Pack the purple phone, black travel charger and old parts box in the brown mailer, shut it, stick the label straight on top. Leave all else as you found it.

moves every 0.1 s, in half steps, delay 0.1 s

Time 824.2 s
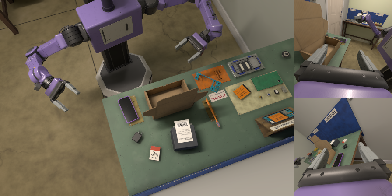C569 R405747341578514439440542432094e324787432 L541752408420519443442503582094e569757521

hold
R500496500 L500496500
R500490500e500490500 L500490500e500490500
R500478500e500478500 L500478500e500478500
R500464500e500464502 L500464500e500462500
R500452500e500452500 L500452500e500450500
R500438500e500442498 L500438500e500444500
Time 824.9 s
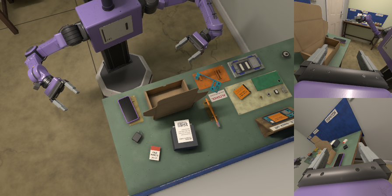C569 R405744341578514439440542432094e324784432 L541750408420519443442503582094e569755521

R500428500e499436494 L500428500e500440498
R500426500e499434494 L500428500e500438498
R500432500e500436498 L500432500e500438500
R500438500e500438500 L500438500e500438500
R500440500e500440502 L500440500e500438500
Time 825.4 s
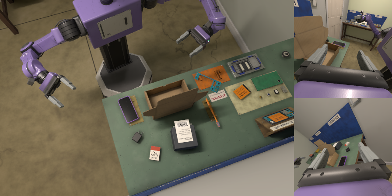C569 R405731341578514439440542432094e324772431 L541737408420519443442503582094e569743520

R500440500e500440502 L500440500e500438500
R500436500e500436500 L500436500e500436500
R500436500e500436500 L500436500e500436500
R500436500e498436500 L500436500e500436500
R500442500e500440502 L500442500e500440502
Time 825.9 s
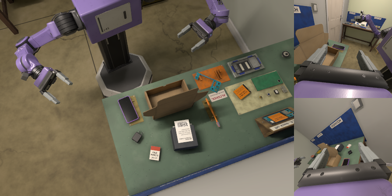C569 R405719341578514439440542432094e324760431 L541724408420519443442503582094e569731520

R500440500e500440500 L500440500e500440502
R500440500e500442502 L500440502e500440502
R500438502e500440500 L500438502e500438500
R500440500e500440500 L500440500e500440500
R500440500e500440500 L500440500e500440500
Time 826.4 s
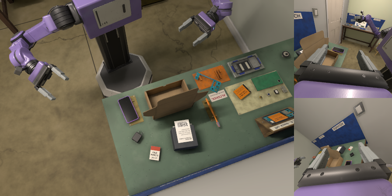C569 R405707341578514439440542432094e324748431 L541713408420519443442503582094e569719520

R500440500e500440500 L500438500e500440500
R500440500e500440502 L500440500e500440500
R500446500e501442504 L500446500e500440502
R498456500e501448508 L500456500e498444502
R500470500e501462506 L500470500e498458502
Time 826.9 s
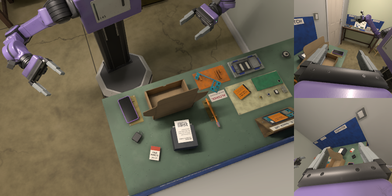C569 R405695341578514439440542432094e324736431 L541701408420519443442503582094e569707520

hold
R500492500
hold
hold
B501500501
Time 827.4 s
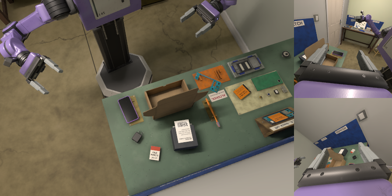C569 R405692341578514439440542432094e324732432 L541697408420519443442503582094e569702521

B507500510
B518500525
R505502495 L504500497 B530501543
L509504493 B540502557
R513504492 L511504494 B547503567
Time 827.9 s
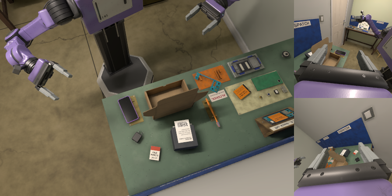C569 R421691332583513446446542428094e331732420 L551697411425519436436504576094e570702523

R510500497 B552503571
B552503571
B549503568
B543503560
B534502547
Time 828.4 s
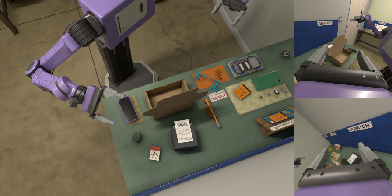C569 R476692311594514468465542417094e365731375 L582697420443519420419503558094e571702534

R495498505 B523501530
L492498503 B510501513
R484496504 L490496502 B502500496
B499500481
L494496499 B501500466
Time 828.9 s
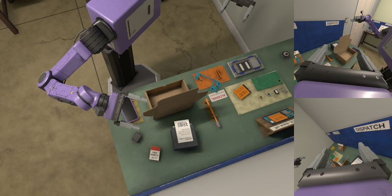C569 R491692308596514474470542414094e382731360 L591697423449519416415503553094e572702538

L501500494 B502500453
R503502493 B502500441
B502500431
R492498501 L494498499 B502500425
R492498503 B502500422
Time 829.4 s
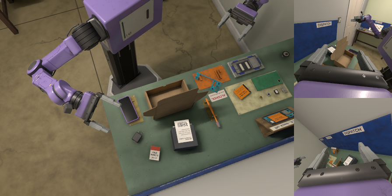C569 R462692304589514456454542422094e367732375 L583697397433519428427503568094e585702517

B502500422
B502500424
B502500430
B502500439
B502500450
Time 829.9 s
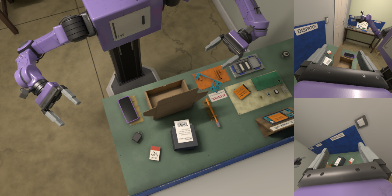C569 R423692309574514434435542437094e350732403 L563697367417519448448503585094e598702481

L502500502 B501500463
R504500499 L504500501 B501500478
hold
R506498499 L505500503
hold
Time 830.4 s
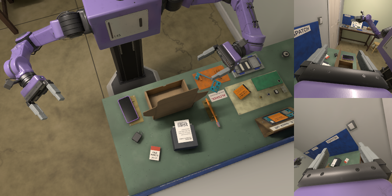C569 R409692313567514427430542443094e345732417 L555697358412519456456503590094e600702464

hold
hold
hold
hold
hold
hold
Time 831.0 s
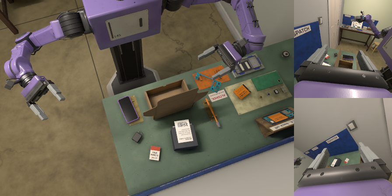C569 R410691313567514427430542443094e345732416 L555697358412519456456503590094e600702465

L500496498498500500500
L499490494494498503500
L500482488489496508500
L503472481484492513500
L506462473480490515500
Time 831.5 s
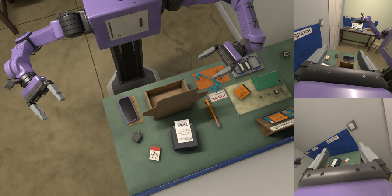C569 R410691313567514428430542443094e345732416 L555696357412516454455505589094e600702465

L511454464474486518500
L518446457471480521500
Re500500500 L527442449467474523500e501496496
L538440442465466524500e503494495
L550442434465458524500e503494493
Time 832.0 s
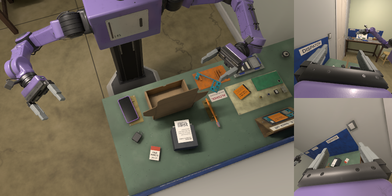C569 R410691313567514427430542443094e345732416 L557687350417498445445513583094e600702463

L566450427469450521500e503496493
Re498498502 L581462423474442518500e501494494
L597478420482434513500e501496494
Re498500500 L609500419491428507500e501492494
L617524421502426502500e499494492
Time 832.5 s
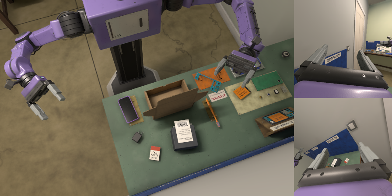C569 R410691313567514427430542443094e345731416 L572678335444474422417519553094e600701462

L622552427515426494500e499492492
Re498498502 L620580435530428487500e501490492
L613608448544434483500e499490492
L602634464557442477500e499490492
L587654485569454473500e498490490
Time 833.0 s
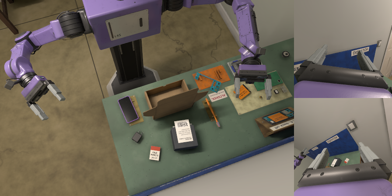C569 R410691313567514427430542443094e344731416 L595690322486488402403521512094e600700460

L570668505579468472500
L553670526585484471500
L537666545585498473500
L523654559583512475500
L511638571580524480500e498484490
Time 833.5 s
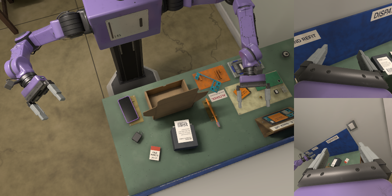C569 R410691313567514427430542443094e344731416 L607722324505540408407534510094e600697458

L498620581575536485500e498480490
L487598585568544492500e498480490
L475580589558550497500e499482492
L465560586549554505500e499484492
L456542584542556510500e499484492
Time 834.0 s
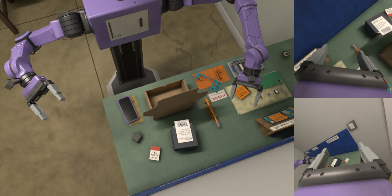C569 R410691313567514427430542443094e344731416 L606743340490577437417529547094e600695457

L453524578533556515500e497482496
L452508572525554520500
L453496564517552522500
L456488557512548523500e499490494
L461484548506542523500e498486498
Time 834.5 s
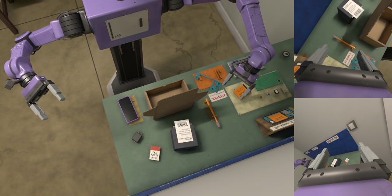C569 R410691313567514427430542443094e344731416 L597747354462584461438508578094e600692457

L468480539501536522500
L474480530499528518500
L479482523498522514500
L485486519500516512500
L490490512499510508500
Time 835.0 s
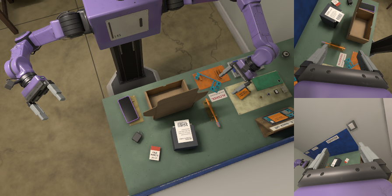C569 R410691313567514428430542443094e344731416 L591743361444578472456501590094e600690457

hold
hold
hold
R502504500500500502500
R516520500505500507500
R534544497510502515497
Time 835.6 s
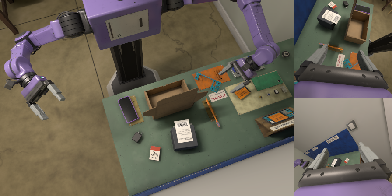C569 R410691313567514427430542443094e344731416 L590742362441577473459500591094e600690457

R558576495516502526500
R578602492522504535500
R588616493524504541500
R594624494527504544497
R592626496529504544500
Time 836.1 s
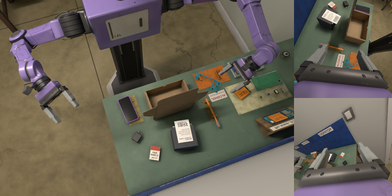C569 R421706312562533429422536448091e341723412 L590742362441577473459500591094e600690457

R593626498529504544500
R588626507527504542500
R586626517524502539500
R578626535521502533500
R572626550516502528497
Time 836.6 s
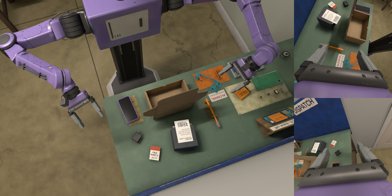C569 R437728312548559436413522455088e343704392 L590742362441577473459500591094e600690457

R565624565514502524497
R560622576511502521500
R557620580511500517500
R557618582510500515500
R557616582510500515500
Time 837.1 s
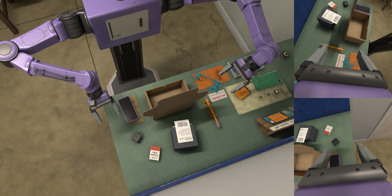C569 R452755324534574442410509458085e354693373 L590742362441577473459500591094e600690457

R555618585510502515500
R555618583510502515500
R555614583510502515500
R547598572510500513500
R539578559507500509500
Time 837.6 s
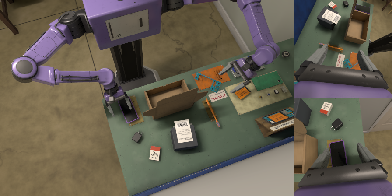C569 R462776338527580447409503460085e376694354 L590742362441577473459500591094e600690457

R524548537505500505500
hold
R503508508
hold
hold
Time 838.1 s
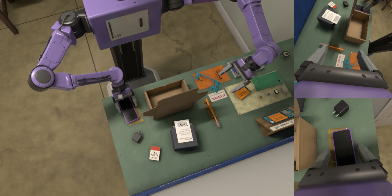C569 R468788347522584450408500460085e389698348 L590742362441577473459500591094e600690457

hold
R501516494
R502528490
R502534490
R503528491
R501518496
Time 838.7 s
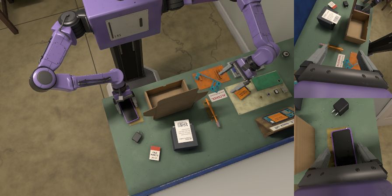C569 R468791346522584450408500460085e390700348 L590742362441577473459500591094e600690457

hold
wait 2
R500500500500500500460
R500502500500500500460
R500502500500500500460
hold
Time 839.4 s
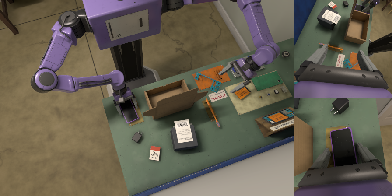C569 R468794345522584450408500460085e390702348 L590742362441577473459500591094e600690457

hold
R500500500500500500460
R500500500500500500490
R500500500500500500490
R500500500500500500490
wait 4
R500474502500498500500
R505448503500496500500
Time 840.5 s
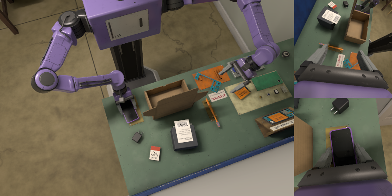C569 R468794345522584450408500460072e391702348 L590742362441577473459500591094e600690457

R524416512500484500500
R544400524500472500500
R564398533500458500500
R573408537500452500500
R578428535500448500500
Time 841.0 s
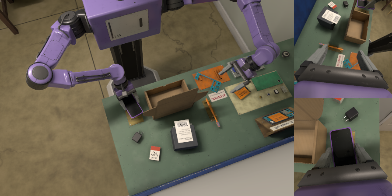C569 R475778349529584454416500446072e389693349 L590742362441577473459500591094e600690457

R578448531500448500500
R577466525500448500500
R576478521500448498500
R576488519500448498500
R576496519500446498500
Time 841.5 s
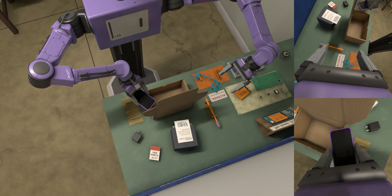C569 R490769354543584467439500420072e394687348 L590742362441577473459500591094e600690457

R573502517500448498500
R571508515500448500500
R571508515500448500500
R571510515500448500500
R571508515500448498500
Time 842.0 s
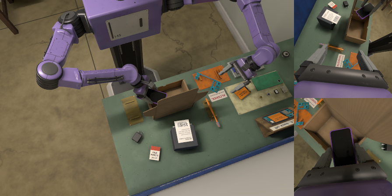C569 R504770358551584484471500404072e402687347 L590742362441577473459500591094e600690457

R571510513500448498500
R571508513500448498500
R569510514500448498500
R569508516500448498500
R567508514500448498500
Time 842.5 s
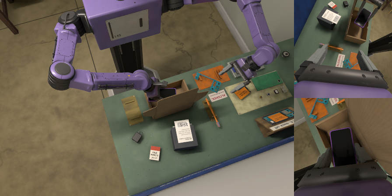C569 R518772361554584503506500400072e414687346 L590743362441577473459500591094e600690457

R557506514500456500500
R544506511500464500500
R528502508
R515500504500488498500
hold
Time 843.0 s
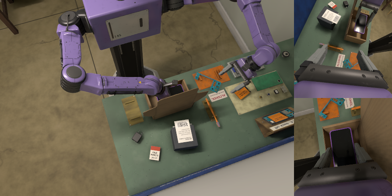C569 R528774363551584517531500405072e423694346 L590743362441577473459500591094e600690457

hold
hold
hold
R499536494
R501572492
R500602490
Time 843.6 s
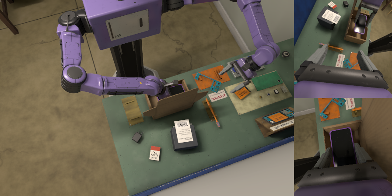C569 R529774363552584518533500405072e423695346 L590743362441577473459500591094e600690457

R503608491
R501590494
R500568498
R500540500
R498522500
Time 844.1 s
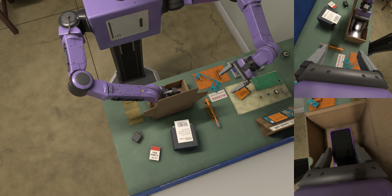C569 R529793361552584518533500405072e427707347 L590743362441577473459500591094e600690457

hold
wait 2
R500500500
hold
hold
R500500500500500500510
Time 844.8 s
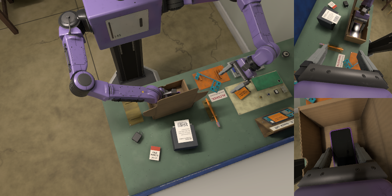C569 R529796361552584518533500405072e427709347 L590742362441577473459500591094e600690457

hold
R500496500
R500476500
R500450500
R499416504
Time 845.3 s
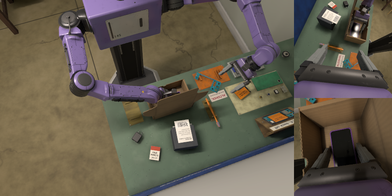C569 R529795361552584518533500405082e427708347 L590743362441577473459500591094e600690457

R491392507
R465392499500506498500
R435408486502512498500
R404438470501520496500
R382462459501524494500
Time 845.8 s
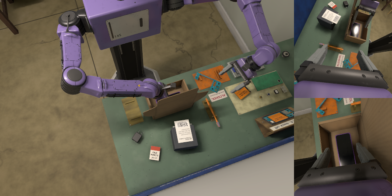C569 R527779361552584517531499405082e420697346 L590743362441576473459500591094e600690457

R371482453501526494500
R365490452501526494500
R367494452501524494500
R369498449501524494500
R379506434501524494500
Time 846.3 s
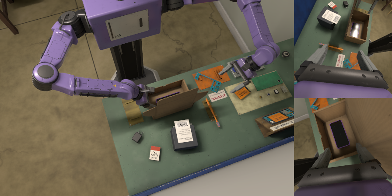C569 R501772352558581507514499401082e394691348 L590742362441576473459500591094e600690457

R396512417501526496500
R435522395501522496500
R477530378501520496500
R514536370502514498500
R538538369500512498500
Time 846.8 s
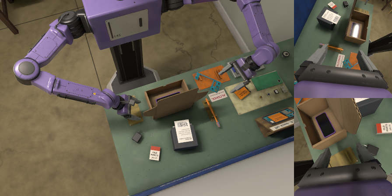C569 R484774336562579499498499400082e377694354 L590742362441577473459500591094e600690457

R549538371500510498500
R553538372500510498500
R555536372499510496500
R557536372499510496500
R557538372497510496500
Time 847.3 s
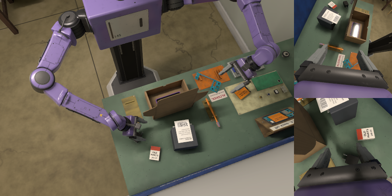C569 R492782310562578495491500400082e390704348 L590742362441577473459500591094e600690457

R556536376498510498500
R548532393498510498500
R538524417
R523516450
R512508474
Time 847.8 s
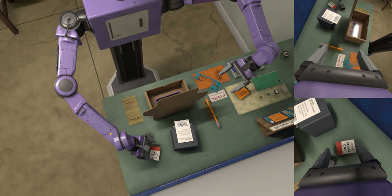C569 R502788288563577491486500401082e410716346 L590743362441577473459500591094e600690457

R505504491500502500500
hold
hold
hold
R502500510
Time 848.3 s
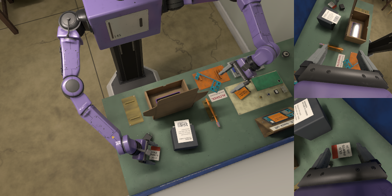C569 R504789284563577490484500401082e415718347 L590742362441577473459500591094e600690457

R505500519
R507506519
R508512511
R509522505
R510530500
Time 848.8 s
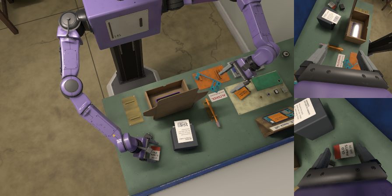C569 R505790287563577490484500401082e414717347 L590742362441577473459500591094e600690457

R508530499
R504528499
R502516500
R500510500
hold
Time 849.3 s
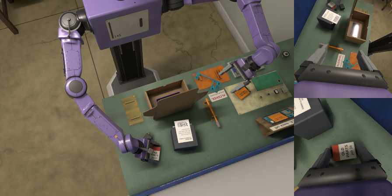C569 R506795287563577490484500401082e417721348 L590742362441577473459500591094e600690457

hold
hold
R500500500500500500484
hold
hold
R500502500
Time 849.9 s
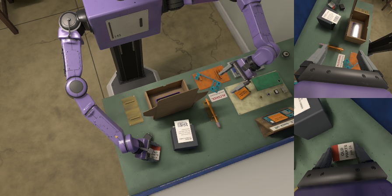C569 R506796287563577490484500401069e417721348 L590742362441577473459500591094e600690457

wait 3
R498476502500498500500
R494452511500496500500
R480436542498490500500
R462436581500480500500e403436489
R447446615500474500500
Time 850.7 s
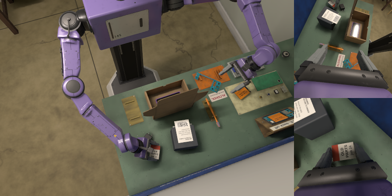C569 R506791288564577491486500401069e413718347 L590743362441576473459500591094e600690457

R437452633500468500500
R435458642502468500500
R435460642502466500500
R435458642502466500500
R435456642502468500500
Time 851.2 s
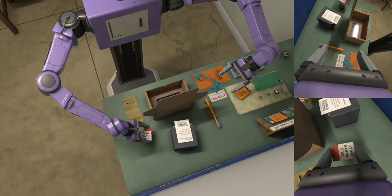C569 R494781312564577502505499400069e391707348 L590742362441576473459500591094e600690457

R441454643502468500500
R455456642502470500500
R496464634502472500500
R543474623502478502500
R590486599502484502500
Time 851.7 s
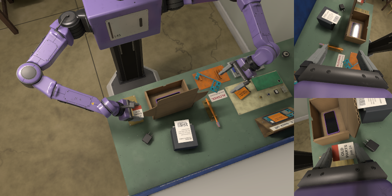C569 R484773339563576515525499403069e375701354 L590742362441577473459500591094e600690457

R621494578
R637502562
R644504555500498498500
R646504552500498498500e650492473
R645504551e647500483
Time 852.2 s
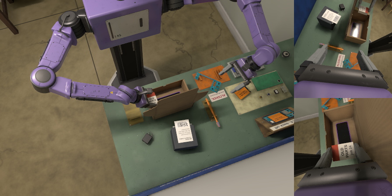C569 R506771355560577521532501405069e394699347 L590743362441577473459500591094e600690457

R645504551e647504496
R643504549e641508507
R624504542
R598502533
R562500521
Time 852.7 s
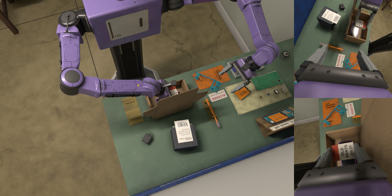C569 R533773365560577521533501405069e422700346 L590743362441577473459500591094e600691457

hold
hold
hold
hold
hold
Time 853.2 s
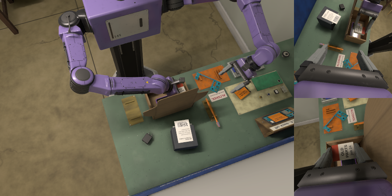C569 R541773367561577521532500405069e430700347 L590742362441577473459500591094e600691457

R501532496
R503564491
R502592490
R502596490
R501580494
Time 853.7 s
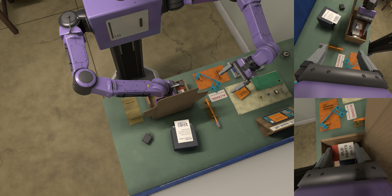C569 R542782366561577521532500405069e431705348 L590742362441577473459500591094e600691457

R500560498
R498538498
R498524498
hold
hold
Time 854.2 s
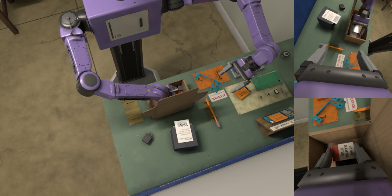C569 R542792365561577521532500405069e433713349 L590742362441577473459500591094e600691457

hold
hold
R500500502500498500512
R500498500
hold
R500498500500500500500
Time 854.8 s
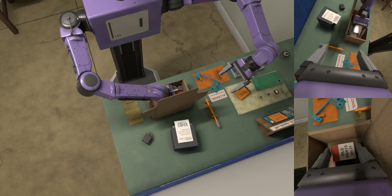C569 R542793366561577521533500406081e433714349 L590742362441577473459500591094e600691457

R500496500
R500478500
R498452500
R494416503500502500500
R483394505500504500495
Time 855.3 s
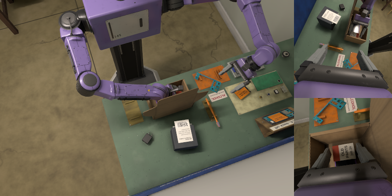C569 R542790365561577521533500405081e432712349 L590743362441577473459500591094e600691457

R450404493500514500500e447406484
R414430479500526500491e419406484
R383460465500536500500e397418488
R368478460500542500496
R364488456502542500500
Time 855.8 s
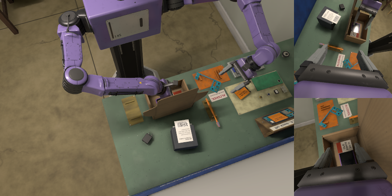C569 R531774363563577514522499402072e421696346 L590743362441576473459500591094e600690457

R361492455502544500497
R363494452502544500500
R365496448500546500500
R369502437500546500500
R377510422500546502500
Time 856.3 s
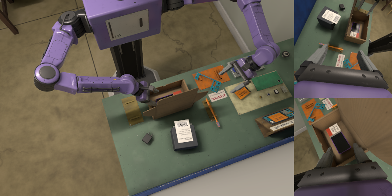C569 R505772354564576495493500400065e395692347 L590743362441576473459500591094e600690457

R396524403500544502500
R420536385500542502500
R444546373500538502500
R461552366500536500500
R471556365500534500500
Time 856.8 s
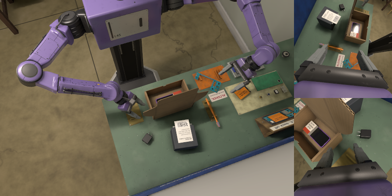C569 R487775338561576479467500406065e378696353 L590742362441577473459500591094e600690457

R478554370500530500500
R483546387498526500500
R488536411498520500500
R491522443
hold
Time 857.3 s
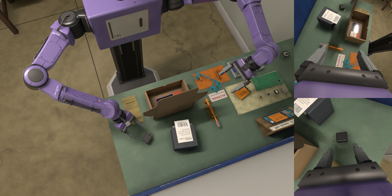C569 R481786311555577466447500415065e382701351 L590742362441577473459500591094e600690457

hold
R500502498500502500500
hold
hold
R514500498
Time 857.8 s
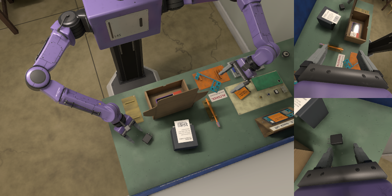C569 R481787308554576464444500417065e383702350 L590742362441577473459500591094e600690457

R530500495500502500500
R554500494
R569500491500504500500
R569498491
R558500493500504500500
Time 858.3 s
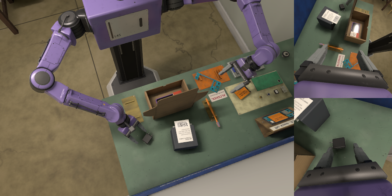C569 R486787307553576464444500417065e389703348 L590742362441577473459500591094e600690457

R538506494
R521514495
R513522494
R509530495
R508532497
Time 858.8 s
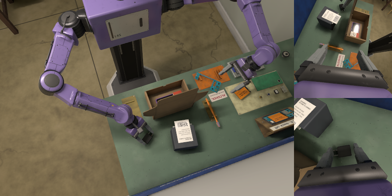C569 R495789305552577463442500419065e397705346 L590742362441577473459500591094e600690457

R506528497
R502520500
hold
hold
hold
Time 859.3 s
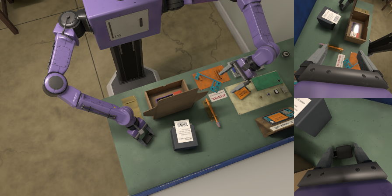C569 R496794305553577463442500419065e399708346 L590742362441577473459500591094e600690457

hold
R500500500500500500460
R500502500500500500460
R500502500500500500460
R498500500500500500490
R498500500500500500490
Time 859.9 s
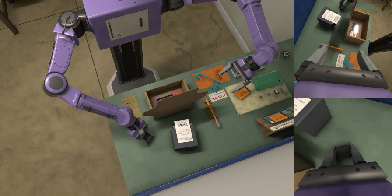C569 R496794305553576463442500419047e399709346 L590742362441577473459500591094e600690457

R500500500500500500490
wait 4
R498478500
R493458505500498500500
R469438519500486500500
R439434540500474500500e422442518 Le500500500
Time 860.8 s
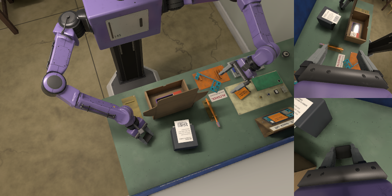C569 R496791305553576463442500418047e398707346 L590743362441577473459500591094e600690457

R419438563500462500500e403436529
R411446582500456500500e395432540
R431446602502454500500e411436542
R459446618502456500500 Le500502498
R497444628502460500500
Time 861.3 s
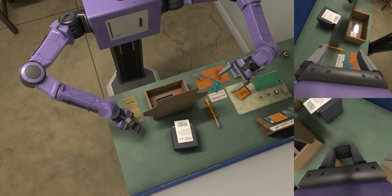C569 R482779318560576477464500407047e381695351 L590743362441577473459500591094e600690457

R526448630500464500500
R554456625500464502500
R575464618500462500500
R597476603502460500500
R613490588502458500500
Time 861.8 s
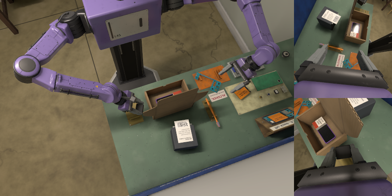C569 R489770342564577492489500401047e379688354 L590742362441577473459500591094e600690457

R623498574500458500500
R629504565500456500500
R630506559500458498500
R626508556500458498500
R609508548502464498500
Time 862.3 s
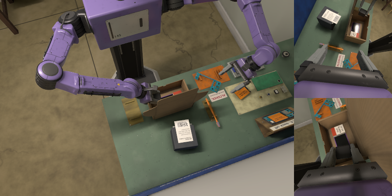C569 R510770355563577509515500401047e402688347 L590743362441577473459500591094e600690457

R587504537500472498500
R554502524500482498500
R528500512
hold
hold
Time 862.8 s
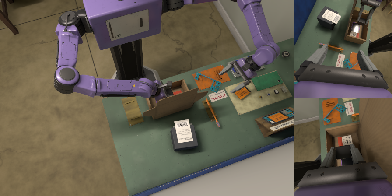C569 R526771362561577521533500405047e416695345 L590743362441577473459500591094e600690457

hold
hold
R501532494
R503564491
R502592490
R502596490
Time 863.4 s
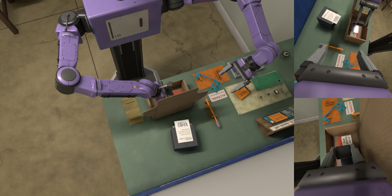C569 R527773362561577521533500406047e417697345 L590742362441577473459500591094e600690457

R501582494
R499562496
R498538498
R498522500500500500500
hold
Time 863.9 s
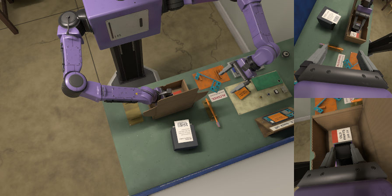C569 R527790360561577521533500406047e420707346 L590743362441577473459500591094e600690457

R500504500
hold
hold
R500500500500500500511
hold
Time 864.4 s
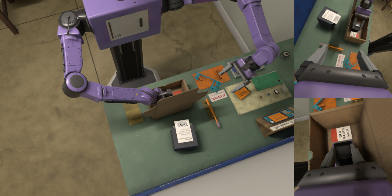C569 R527791360561577521533500406052e420708346 L590743362441577473459500591094e600690457

hold
R500498500
R500488500
R500472500
R498446502
R497420507
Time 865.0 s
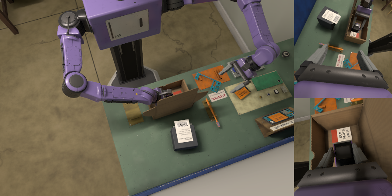C569 R527790360561577521533500406058e420708346 L590743362441577473459500591094e600690457

R494402515
R491394524
R490402530e482430503
R490420528e484438504
R491444524e488458504
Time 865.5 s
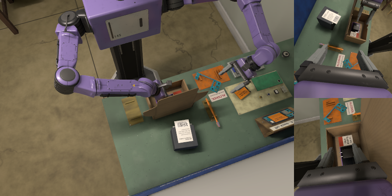C569 R526770364561577521533500405058e416696345 L590742362441576473459500591094e600690457

Re494476503
hold
hold
hold
hold
B496500499
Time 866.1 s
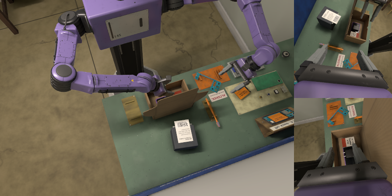C569 R525765366561577521533500406058e415690346 L590743362441577473459500591094e600690457

B485500495
B469500490
B455501485
B445501483
B442501482
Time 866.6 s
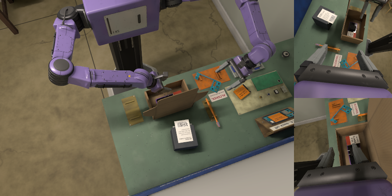C569 R520766374561577520530501405058e409690357 L585743368440576475461499592094e596690464

B445501484
B454501486
B467500490
B484500496
hold
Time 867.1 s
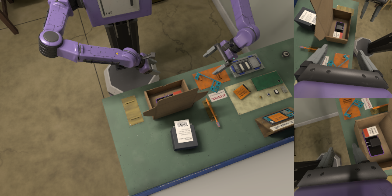C569 R508765397562577516525500403058e396690385 L572742388440577478466500594094e590690481

hold
hold
hold
hold
hold
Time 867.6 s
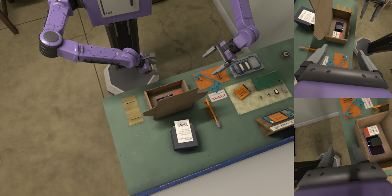C569 R508765397562577516525500403058e396690386 L572743387439577478466500594094e589690481

hold
hold
hold
hold
hold
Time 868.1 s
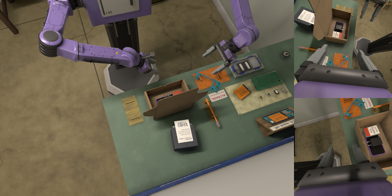C569 R508765397562577516525500403058e396690386 L572743388439577478466500594094e589690481

R497496494503500491500 L501504482500500500491
R498492486505500481500 L505510457500500500472
R497488478507500469500 L511518424
R491482469510498460496 L513526399500500500483
R481474444512498458500 L512528383
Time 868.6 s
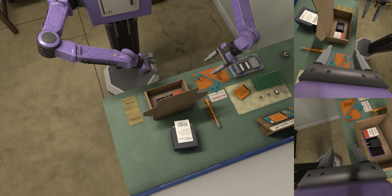C569 R508764396568571518525500403058e392694386 L573744383439576478466500594066e588688475

R469464418510498460496 L512530379500502498492
R455460392508498471500 L510526393
R447456377505498479497 L507522414
R441456369503496491500 L504514447
R441454369500496500497
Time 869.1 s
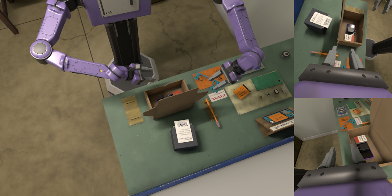C569 R502758380582553522526500404048e377712389 L576749362439577480468499595040e579689450

R440456370497496509500
R440458370494496515497 L502500498
R441462365493496521500
R445466363492496526500
R458482359490496530500
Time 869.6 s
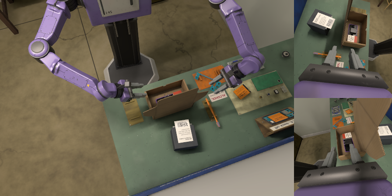C569 R490750354579557524529500404042e378709388 L576750358440577479467500595040e577691446

R473498363489494534500
R491510386489496532500
R501514417490496530500
R505512453491498522500
hold
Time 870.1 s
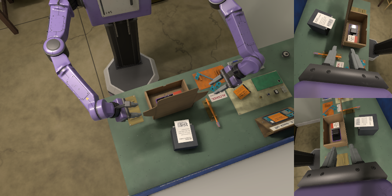C569 R485749330565573523532501405042e400702385 L576750358440577479467500594040e577691446

hold
hold
hold
R502502500500500500500
hold
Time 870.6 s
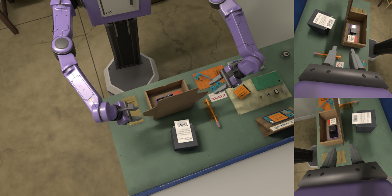C569 R485750327561577521533500406042e406702385 L576750358440577479467500594040e577691446

R500500500
hold
hold
Le505510503
Le509522505
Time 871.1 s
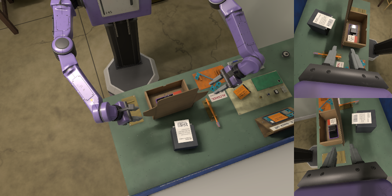C569 R485750327561577521533500406042e406702385 L576750358440577479467500594040e577691446

Le512532510
hold
Le510534511
Le508534511
L498500500e509540507
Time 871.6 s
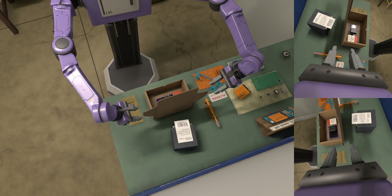C569 R485750327561577521533500406042e406702385 L576750358440577479467500595040e579695447

Le507536507
hold
hold
hold
hold
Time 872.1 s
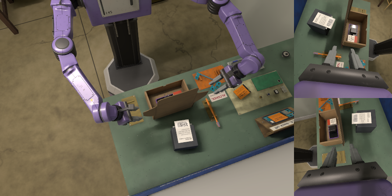C569 R485750327561577521533500406042e406702385 L576750358440577479467500594040e580701448

hold
R526522510500500500492 L474522490500500502494
R549544519500500500480 L451544481498500502481
R558560521 L442560479
R547560515500500500493 L455560483500500500493
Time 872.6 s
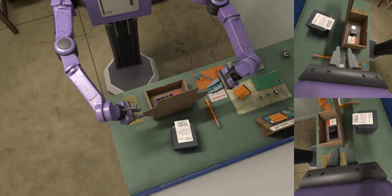C569 R489753329561577521533500406022e408703386 L572754357439577479467500595021e579703448

R528544510 L474544490500500500500
R513528506 L487528496
R503514504
hold
hold
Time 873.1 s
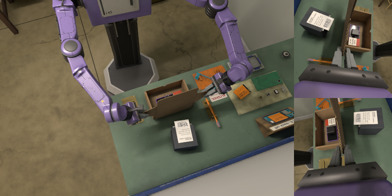C569 R494761330561577521533500406015e413708387 L567761355439576479467500595014e578706447

R500500500500500500485 L500500500500500500485
hold
R500500500
hold
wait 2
R497502507498516500500 L497502509498484500500
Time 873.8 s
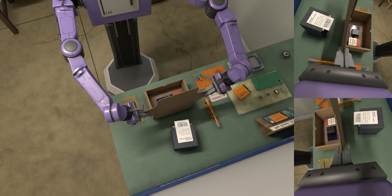C569 R494761330561577521533500406006e413708387 L567761355439576479467500594006e578706447

R494502515496532499500 L492502515496468499500
R493502523496546499500e377482489 L490502524496456499500
R494502529495552497500e386474495 L486502526494450501500e545504598
R496502529495554497500e405470500 L486502524494446501500e538506599
R498502529495554495500e424466504 L483502521494446501500
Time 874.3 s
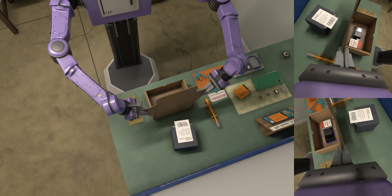C569 R493761333564577507514497401006e398706385 L566761358445576466450503586006e585706458

R501502530495554495500 L481502521494446501500
R505502530497554494500 L479502519494446501500
R507502529497554494500 L476502518494446501500
R509502529497554494500 L476502518494446503500
R510502529497554494500 L476504516492446503500
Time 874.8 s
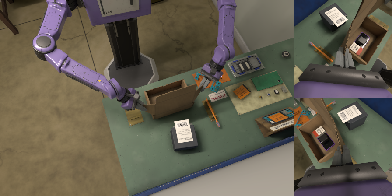C569 R493762338564575481477495403007e386697386 L563762362462574445422505562006e589706474

R510504529497552494500 L476504514492448503500
R512504526497552492500 L474504512492448503500
R514502524495554493500 L473504510493448505500
R515502520495554493500 L473504508493446505500
R517502520495556491500 L473504506493446505500
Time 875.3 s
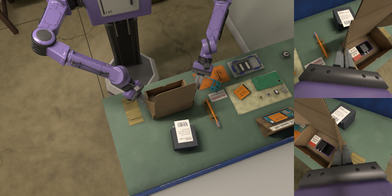C569 R494762343557572460447494415006e389690386 L559762365481571433406506533006e590705481

R519502517497554490500 L472504504493446505500
R521502517497554490500 L474502502493446505500
R521502515497554490500 L473502498491446505500
R522502513497556490500 L475502498491446505500
R522502513497556490500 L475502496491446505500e487524439
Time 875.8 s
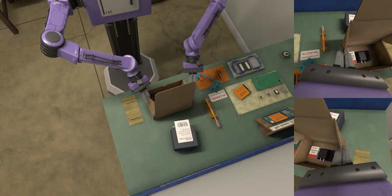C569 R497763347540568438418497443006e399692386 L554763366507568427400503494006e590706478

R522502511495554491500 L477504495489448506500
R514508514484540486500 L480510501480460501500
R507518519471526484500 L483518509469474495500
R499524522459514482500 L486526516458486488500
R497530523455508483500 L489532520453492487500
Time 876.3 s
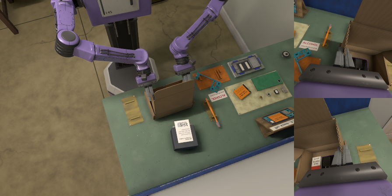C569 R501764350524562425405501470006e413693387 L550764366527562426406499465006e588711469

R497534521453506483500 L491534520451494485500
R497536519453506483500 L491536518451496485500
R498536516453504481500 L492538513451496485500
R498536514455504481522 L492536511453496487500
R500526510465502485500 L493528507466498491500
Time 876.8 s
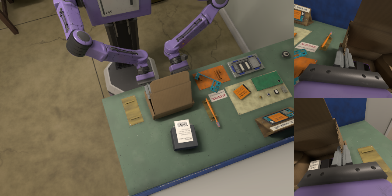C569 R500770354526534409403504474007e425698390 L548770370536533413408495460006e586719468

R501516506478502491500 L495516505481498495500
L496508503491500497500
R498500502
R493496517
R488492540500500500495
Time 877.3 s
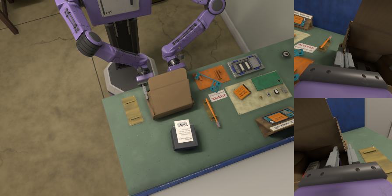C569 R500774355526514405404507474029e432703394 L547774371538514409409492460006e583724465

R483482571
R480470594500500500484e513470508
R489438587496500501500
R504406566494498503495
R517378544492496503500
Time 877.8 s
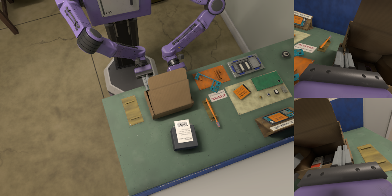C569 R497770368527514405404507474005e434699395 L547774371538514409408492461006e583725465

R525366531492496503500
R530364522492496501500
R537364515490496502500
R552380496488494502500
R567402478486494504500
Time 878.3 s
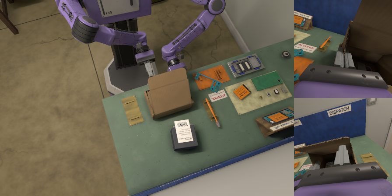C569 R501748374529511405404504472000e433682397 L547774371538514409408492461006e584725466

R566446470488494504500
R550488472490494502500
R526530496
R505558517
R494574529e526554498
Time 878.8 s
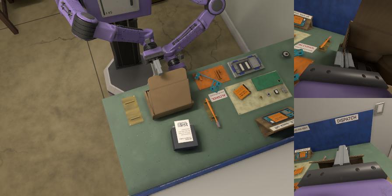C569 R512735371532504405405500468000e434680398 L547774371538514409408492461006e584725466

R492584528e517576489
R496586513e505590483
R500582500e495590483
R504574485
R505564479
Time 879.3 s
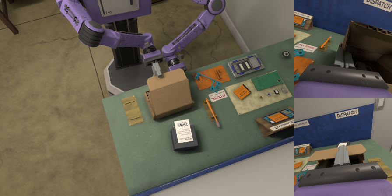C569 R512749375533503406406500467000e437693397 L547774371538514409409492460006e583724465

R503548479
hold
hold
hold
R500504498
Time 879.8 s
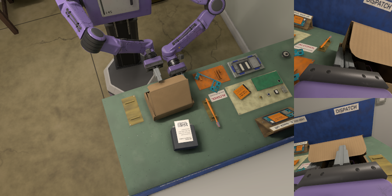C569 R512757372533503406406500467000e437701396 L547774371538514409409492460006e583724465

hold
L500500500500500500522
hold
hold
hold
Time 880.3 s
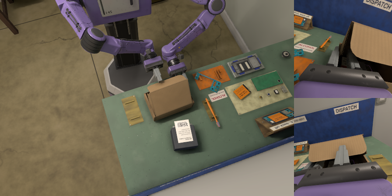C569 R512758372533503406406500467000e437702396 L547774371538514409408492460028e583724465

L500500502
L493498519
L482494541502500500496
L480484566504502499500
R500502498 L486472579508506499490
L518456562518514497500
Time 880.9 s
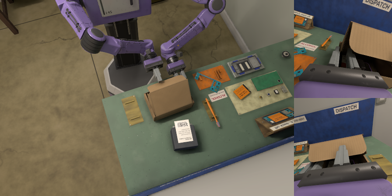C569 R512758372533503406406500467000e437702396 L545774375538514409408493460024e584724468

L552444533530520497493
L575434501538526496500
L578430482540528498495
L561428462540530500500
L542426443540532500500
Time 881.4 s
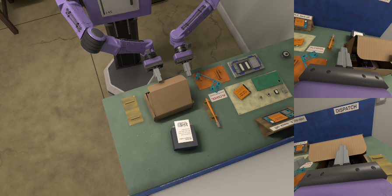C569 R512758372533503406406500467000e437702396 L553763383527531409404502472000e590710488

L514428423540532500500
L488434409540532500500
L464450408540532500500e498496409
L445468415542532500500e498494395
L432488427542532500500
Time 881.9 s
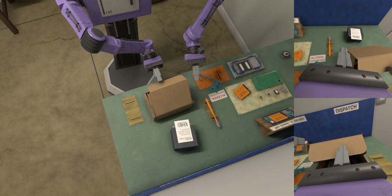C569 R512758372533503406406500467000e437702396 L557750369510555417401508493000e590704487

L424502439542532500500
L419512450542532498500
L416518456542532498500
L415522458542532498500
L415524460542532498500
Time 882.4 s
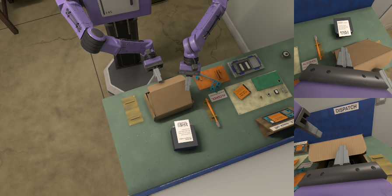C569 R512758372533503406406500467000e437702396 L545749357496574433401507514000e587702465

L415526462542532498500
L418526464540530496500
L434538476532524497500
R499502496 L454546491
R502512486500496500500 L473548506510508498500
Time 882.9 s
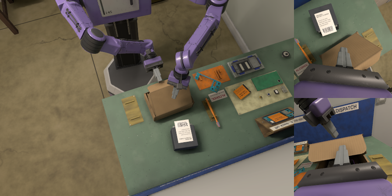C569 R512758372533503406406500467000e437702396 L527755349485591461407501537000e576699443

R504524473500494502500 L485540519
R504538473500492502500 L489532522
R501548480 L491528522
R498556490 L491528522
R497558496e501552506 L491532524
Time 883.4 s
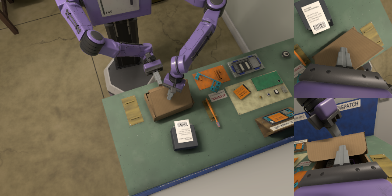C569 R513763369536503407407500464000e435705395 L523762351485592465409500541000e575701441

R496556503e495558505 L491534522
R497550505e493556505 L493534519
R495538507 L494532515
R495524507 L496530513500500502500
R492512515 L496528511496500503500
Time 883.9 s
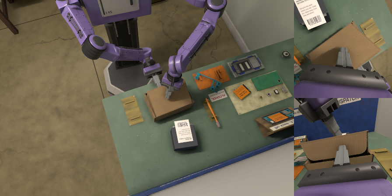C569 R512773370537504407407500463000e434715396 L522768355485592465409500541000e576703443

R488500524e498506500 L496530511491500505500
R476490526502498502500e477498485 L498534510485500508500e515532530
R461484520507492503514 L498538510481500509500
R437478498513484508500 L499540508481500509500
R417474474518478511525 L499538506481500507500
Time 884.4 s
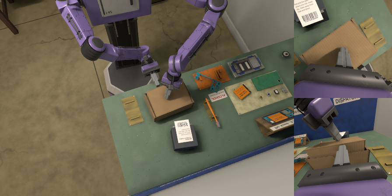C569 R509773374538505408407499462006e432716395 L521773357481589459409500541000e578707447

R402474452522474513500 L501532504485500506500
R396476439524474514516 L500524502
R393478434524472514500 L500514502494500503500
R395478433524472514516
R395478435524472514500
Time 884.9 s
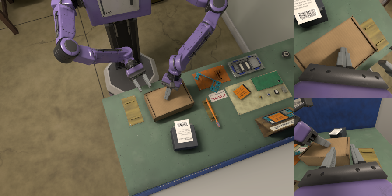C569 R491769365551521417415498448047e404703385 L521778357478584450409500541000e580712451

R399478437524474514508
R413482447522476513500
R431486460518480509500
R456492474
hold
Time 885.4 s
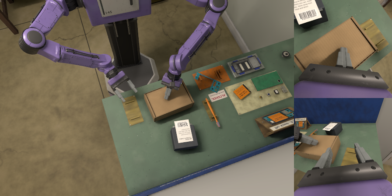C569 R473765354560537429424499435071e374691390 L521778358478583449409500541000e581712451

R491498495502498502500
hold
hold
hold
hold
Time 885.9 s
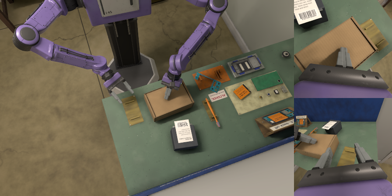C569 R469764352563541433427500432071e369690392 L521778358478583449409500541000e581712451

R502500498
L500496500502500500510
L502476498500502498506
L509458491497506490513
L517450479493514479500
L523456468489520469525
L526468462486526462500
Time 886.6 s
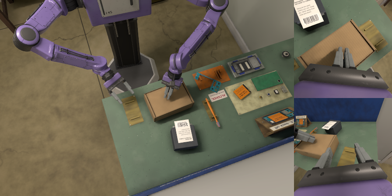C569 R469764352562541433427500432071e369690392 L522774356480584449410504543013e581709451

L528474457486528460511
L530476457484528460500
L532476457484528460510
L530478459484528460500
L530478457483528458509
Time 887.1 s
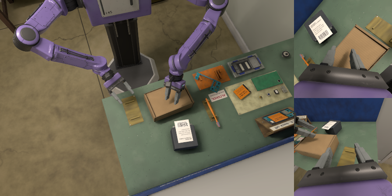C569 R469764352562541433427500432071e369690392 L527768349491582444424531557046e579704447

L528482457485528458500
L528486457485526458507
L526492458486528460500
L524498460484528460503e489500483
L524506460484528460500e489504483
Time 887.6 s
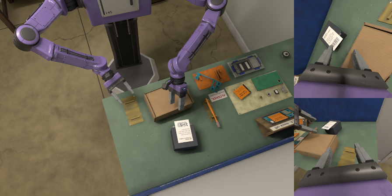C569 R469764352562541433427500432071e369690392 L533765340503577436448555565062e576701443

L522514460484528460500e486510486
L523522462484528460500e488512486
L519526465486526462500e485516482
L514524472487522468500
L511516480490516477500
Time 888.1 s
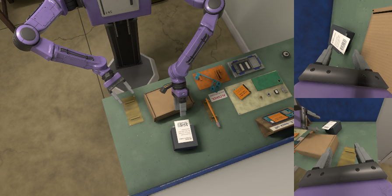C569 R469764352562541433427500432071e370689392 L537768332509568427478572565065e574703440

L504510489
L501504496497504494500
hold
L500500500
hold
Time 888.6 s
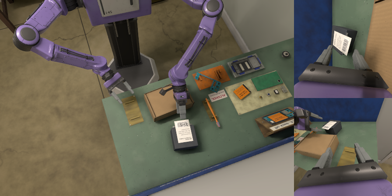C569 R469764352562541433427500432071e370690392 L538770330511564424490577563065e573704439

hold
hold
L506516471
L508532448
L510540444
L506536461
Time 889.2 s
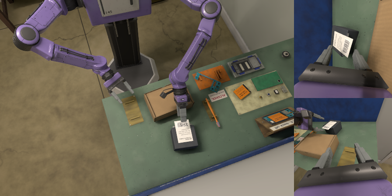C569 R469764352562541433427500432071e370690392 L539772325511564424490577563065e571705437

L503522479
hold
hold
L500500500
hold
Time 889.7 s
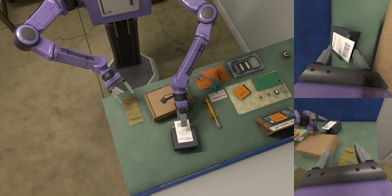C569 R469764352562541433427500432071e370690392 L540776322511564424490577563065e567708433

L500502500500500500460
L500502500500500500460
L500500500500500500460
L505498491498500500474
L501506492500500500500
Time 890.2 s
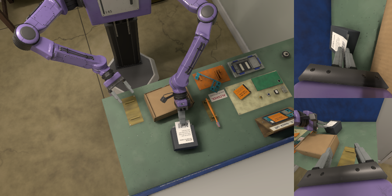C569 R469764353563540433427500432071e370690392 L540776322511564424490577563001e567708433

hold
L500506500
hold
hold
L500494510
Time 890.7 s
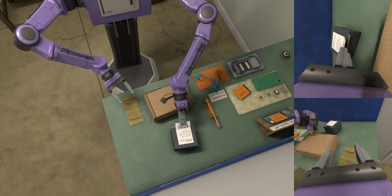C569 R469764352562541433427500432071e370690392 L540775321511563423490578562000e567708433

L497480519
L497460531
L493440544
L493428548
L493428550
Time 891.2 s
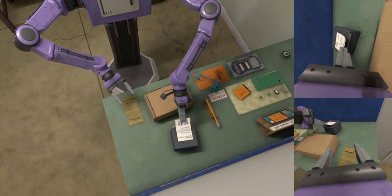C569 R469764352563541433427500432071e370690392 L539769326511564424490577563000e570705436

L489428558502498500500e535464541
L482430569502494500500
L465446588500486500500
L451466605500478500500
L438488613500472500500
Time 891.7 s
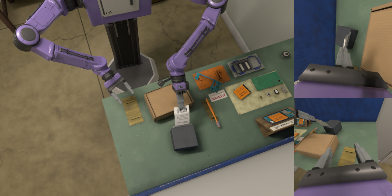C569 R469764352563541433427500432071e369690392 L537757337513564424489577563000e576697444

L436498613500470500500
L444504596500472500500
L455504578500478500500
L473502551500484500500
hold
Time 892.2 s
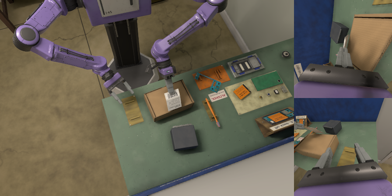C569 R469764352562541433427500432071e369690392 L525756358527564428477577560000e575693443

L496500511
hold
hold
hold
L497508507500502500500
L494518513500504500500
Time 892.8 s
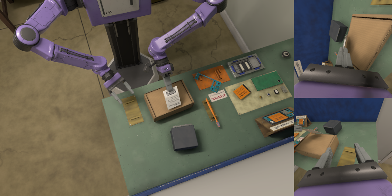C569 R469764352562541433427500432071e370690392 L524756360529564429475577559000e574692442

L493526517
L491532520
L490542526e499522496
L487552532e497526492
L487564534e492536489
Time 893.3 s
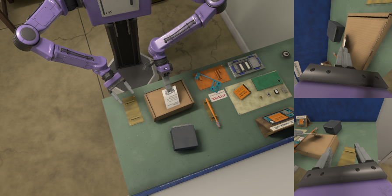C569 R469764352562541433427500432071e370690392 L522761363527564428476577559000e574694442

L488570530
L491564522
L496550511500500500510
L499530504500500500509
L498516502
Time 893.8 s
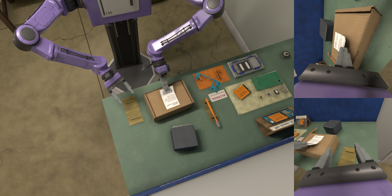C569 R469764352562541433427500432071e369690392 L520773368528564428476577559008e573700439

hold
hold
L496492511
L493482521
L490476526
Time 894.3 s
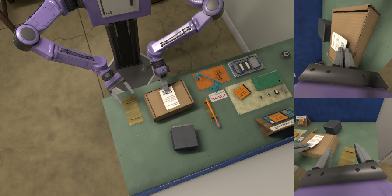C569 R469764352562541433427500432071e369690392 L520775369528564428476577560008e573701439

L493480519500500500491
L504506487500498500500
L517532455
L519544451500496500500
L513540466
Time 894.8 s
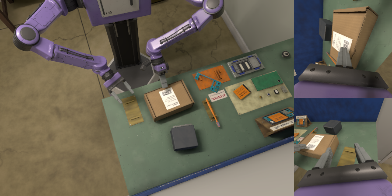C569 R469764352562541433427500432071e369690392 L520773369528564428476577559000e573700439

R500500500 L504530487
L500518500
L499498504
L502484498
L516484461
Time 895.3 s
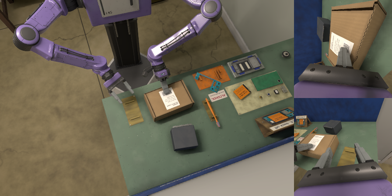C569 R469764352563540433427500432071e369690392 L521778365529563428475577558000e571703437

L531490424
L526510433e495514495
L513522466e495522497
L501508496
L502484498
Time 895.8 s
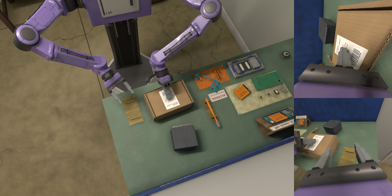C569 R469764352562541433427500432071e369690392 L525778356529564429475577559000e571704437

L517484463
L529488427
L528504433
L513514466
L501514494
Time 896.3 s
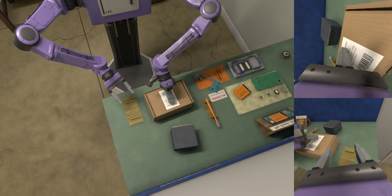C569 R469764352562541433427500432071e370689392 L528776349529564429475577559000e570704436

hold
hold
hold
hold
L501486504
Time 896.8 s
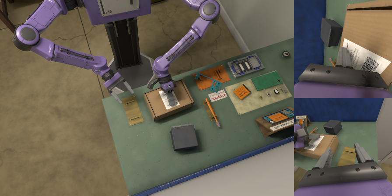C569 R469764352562541433427500432071e370689392 L528778348529564428475577559000e569704435

L502464510502500500519
L503438532
L505420560502500500526
L509412582
L511412595500500500520
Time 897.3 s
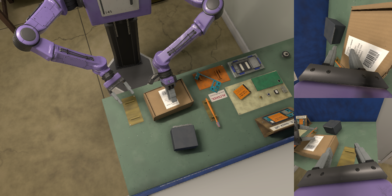C569 R469764352563541433427500432071e370689392 L529769353529564429476577559040e572700438

L511414599
L509418598500500500509e544466576
L509430584
L506446566
L504466542
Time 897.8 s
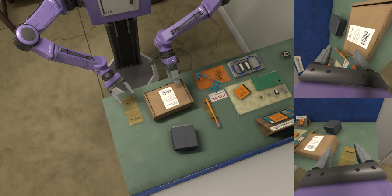C569 R469764352563541433427500432071e370689392 L531753371528564429476577559070e581691452

hold
hold
hold
hold
hold
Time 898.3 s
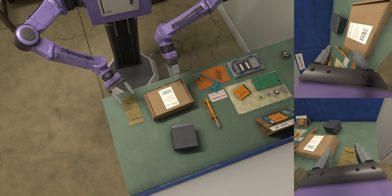C569 R469764352562541433427500432071e370689392 L531750375529564429476577559070e583690457

hold
hold
hold
hold
hold
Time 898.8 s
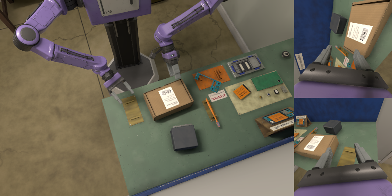C569 R469764352562541433427500432071e370689392 L531750375529564429476577559070e583690457

hold
hold
hold
hold
hold
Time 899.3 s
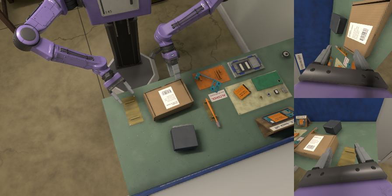C569 R469764352562541433427500432071e370689392 L531750375529564429476577559070e583690457

done
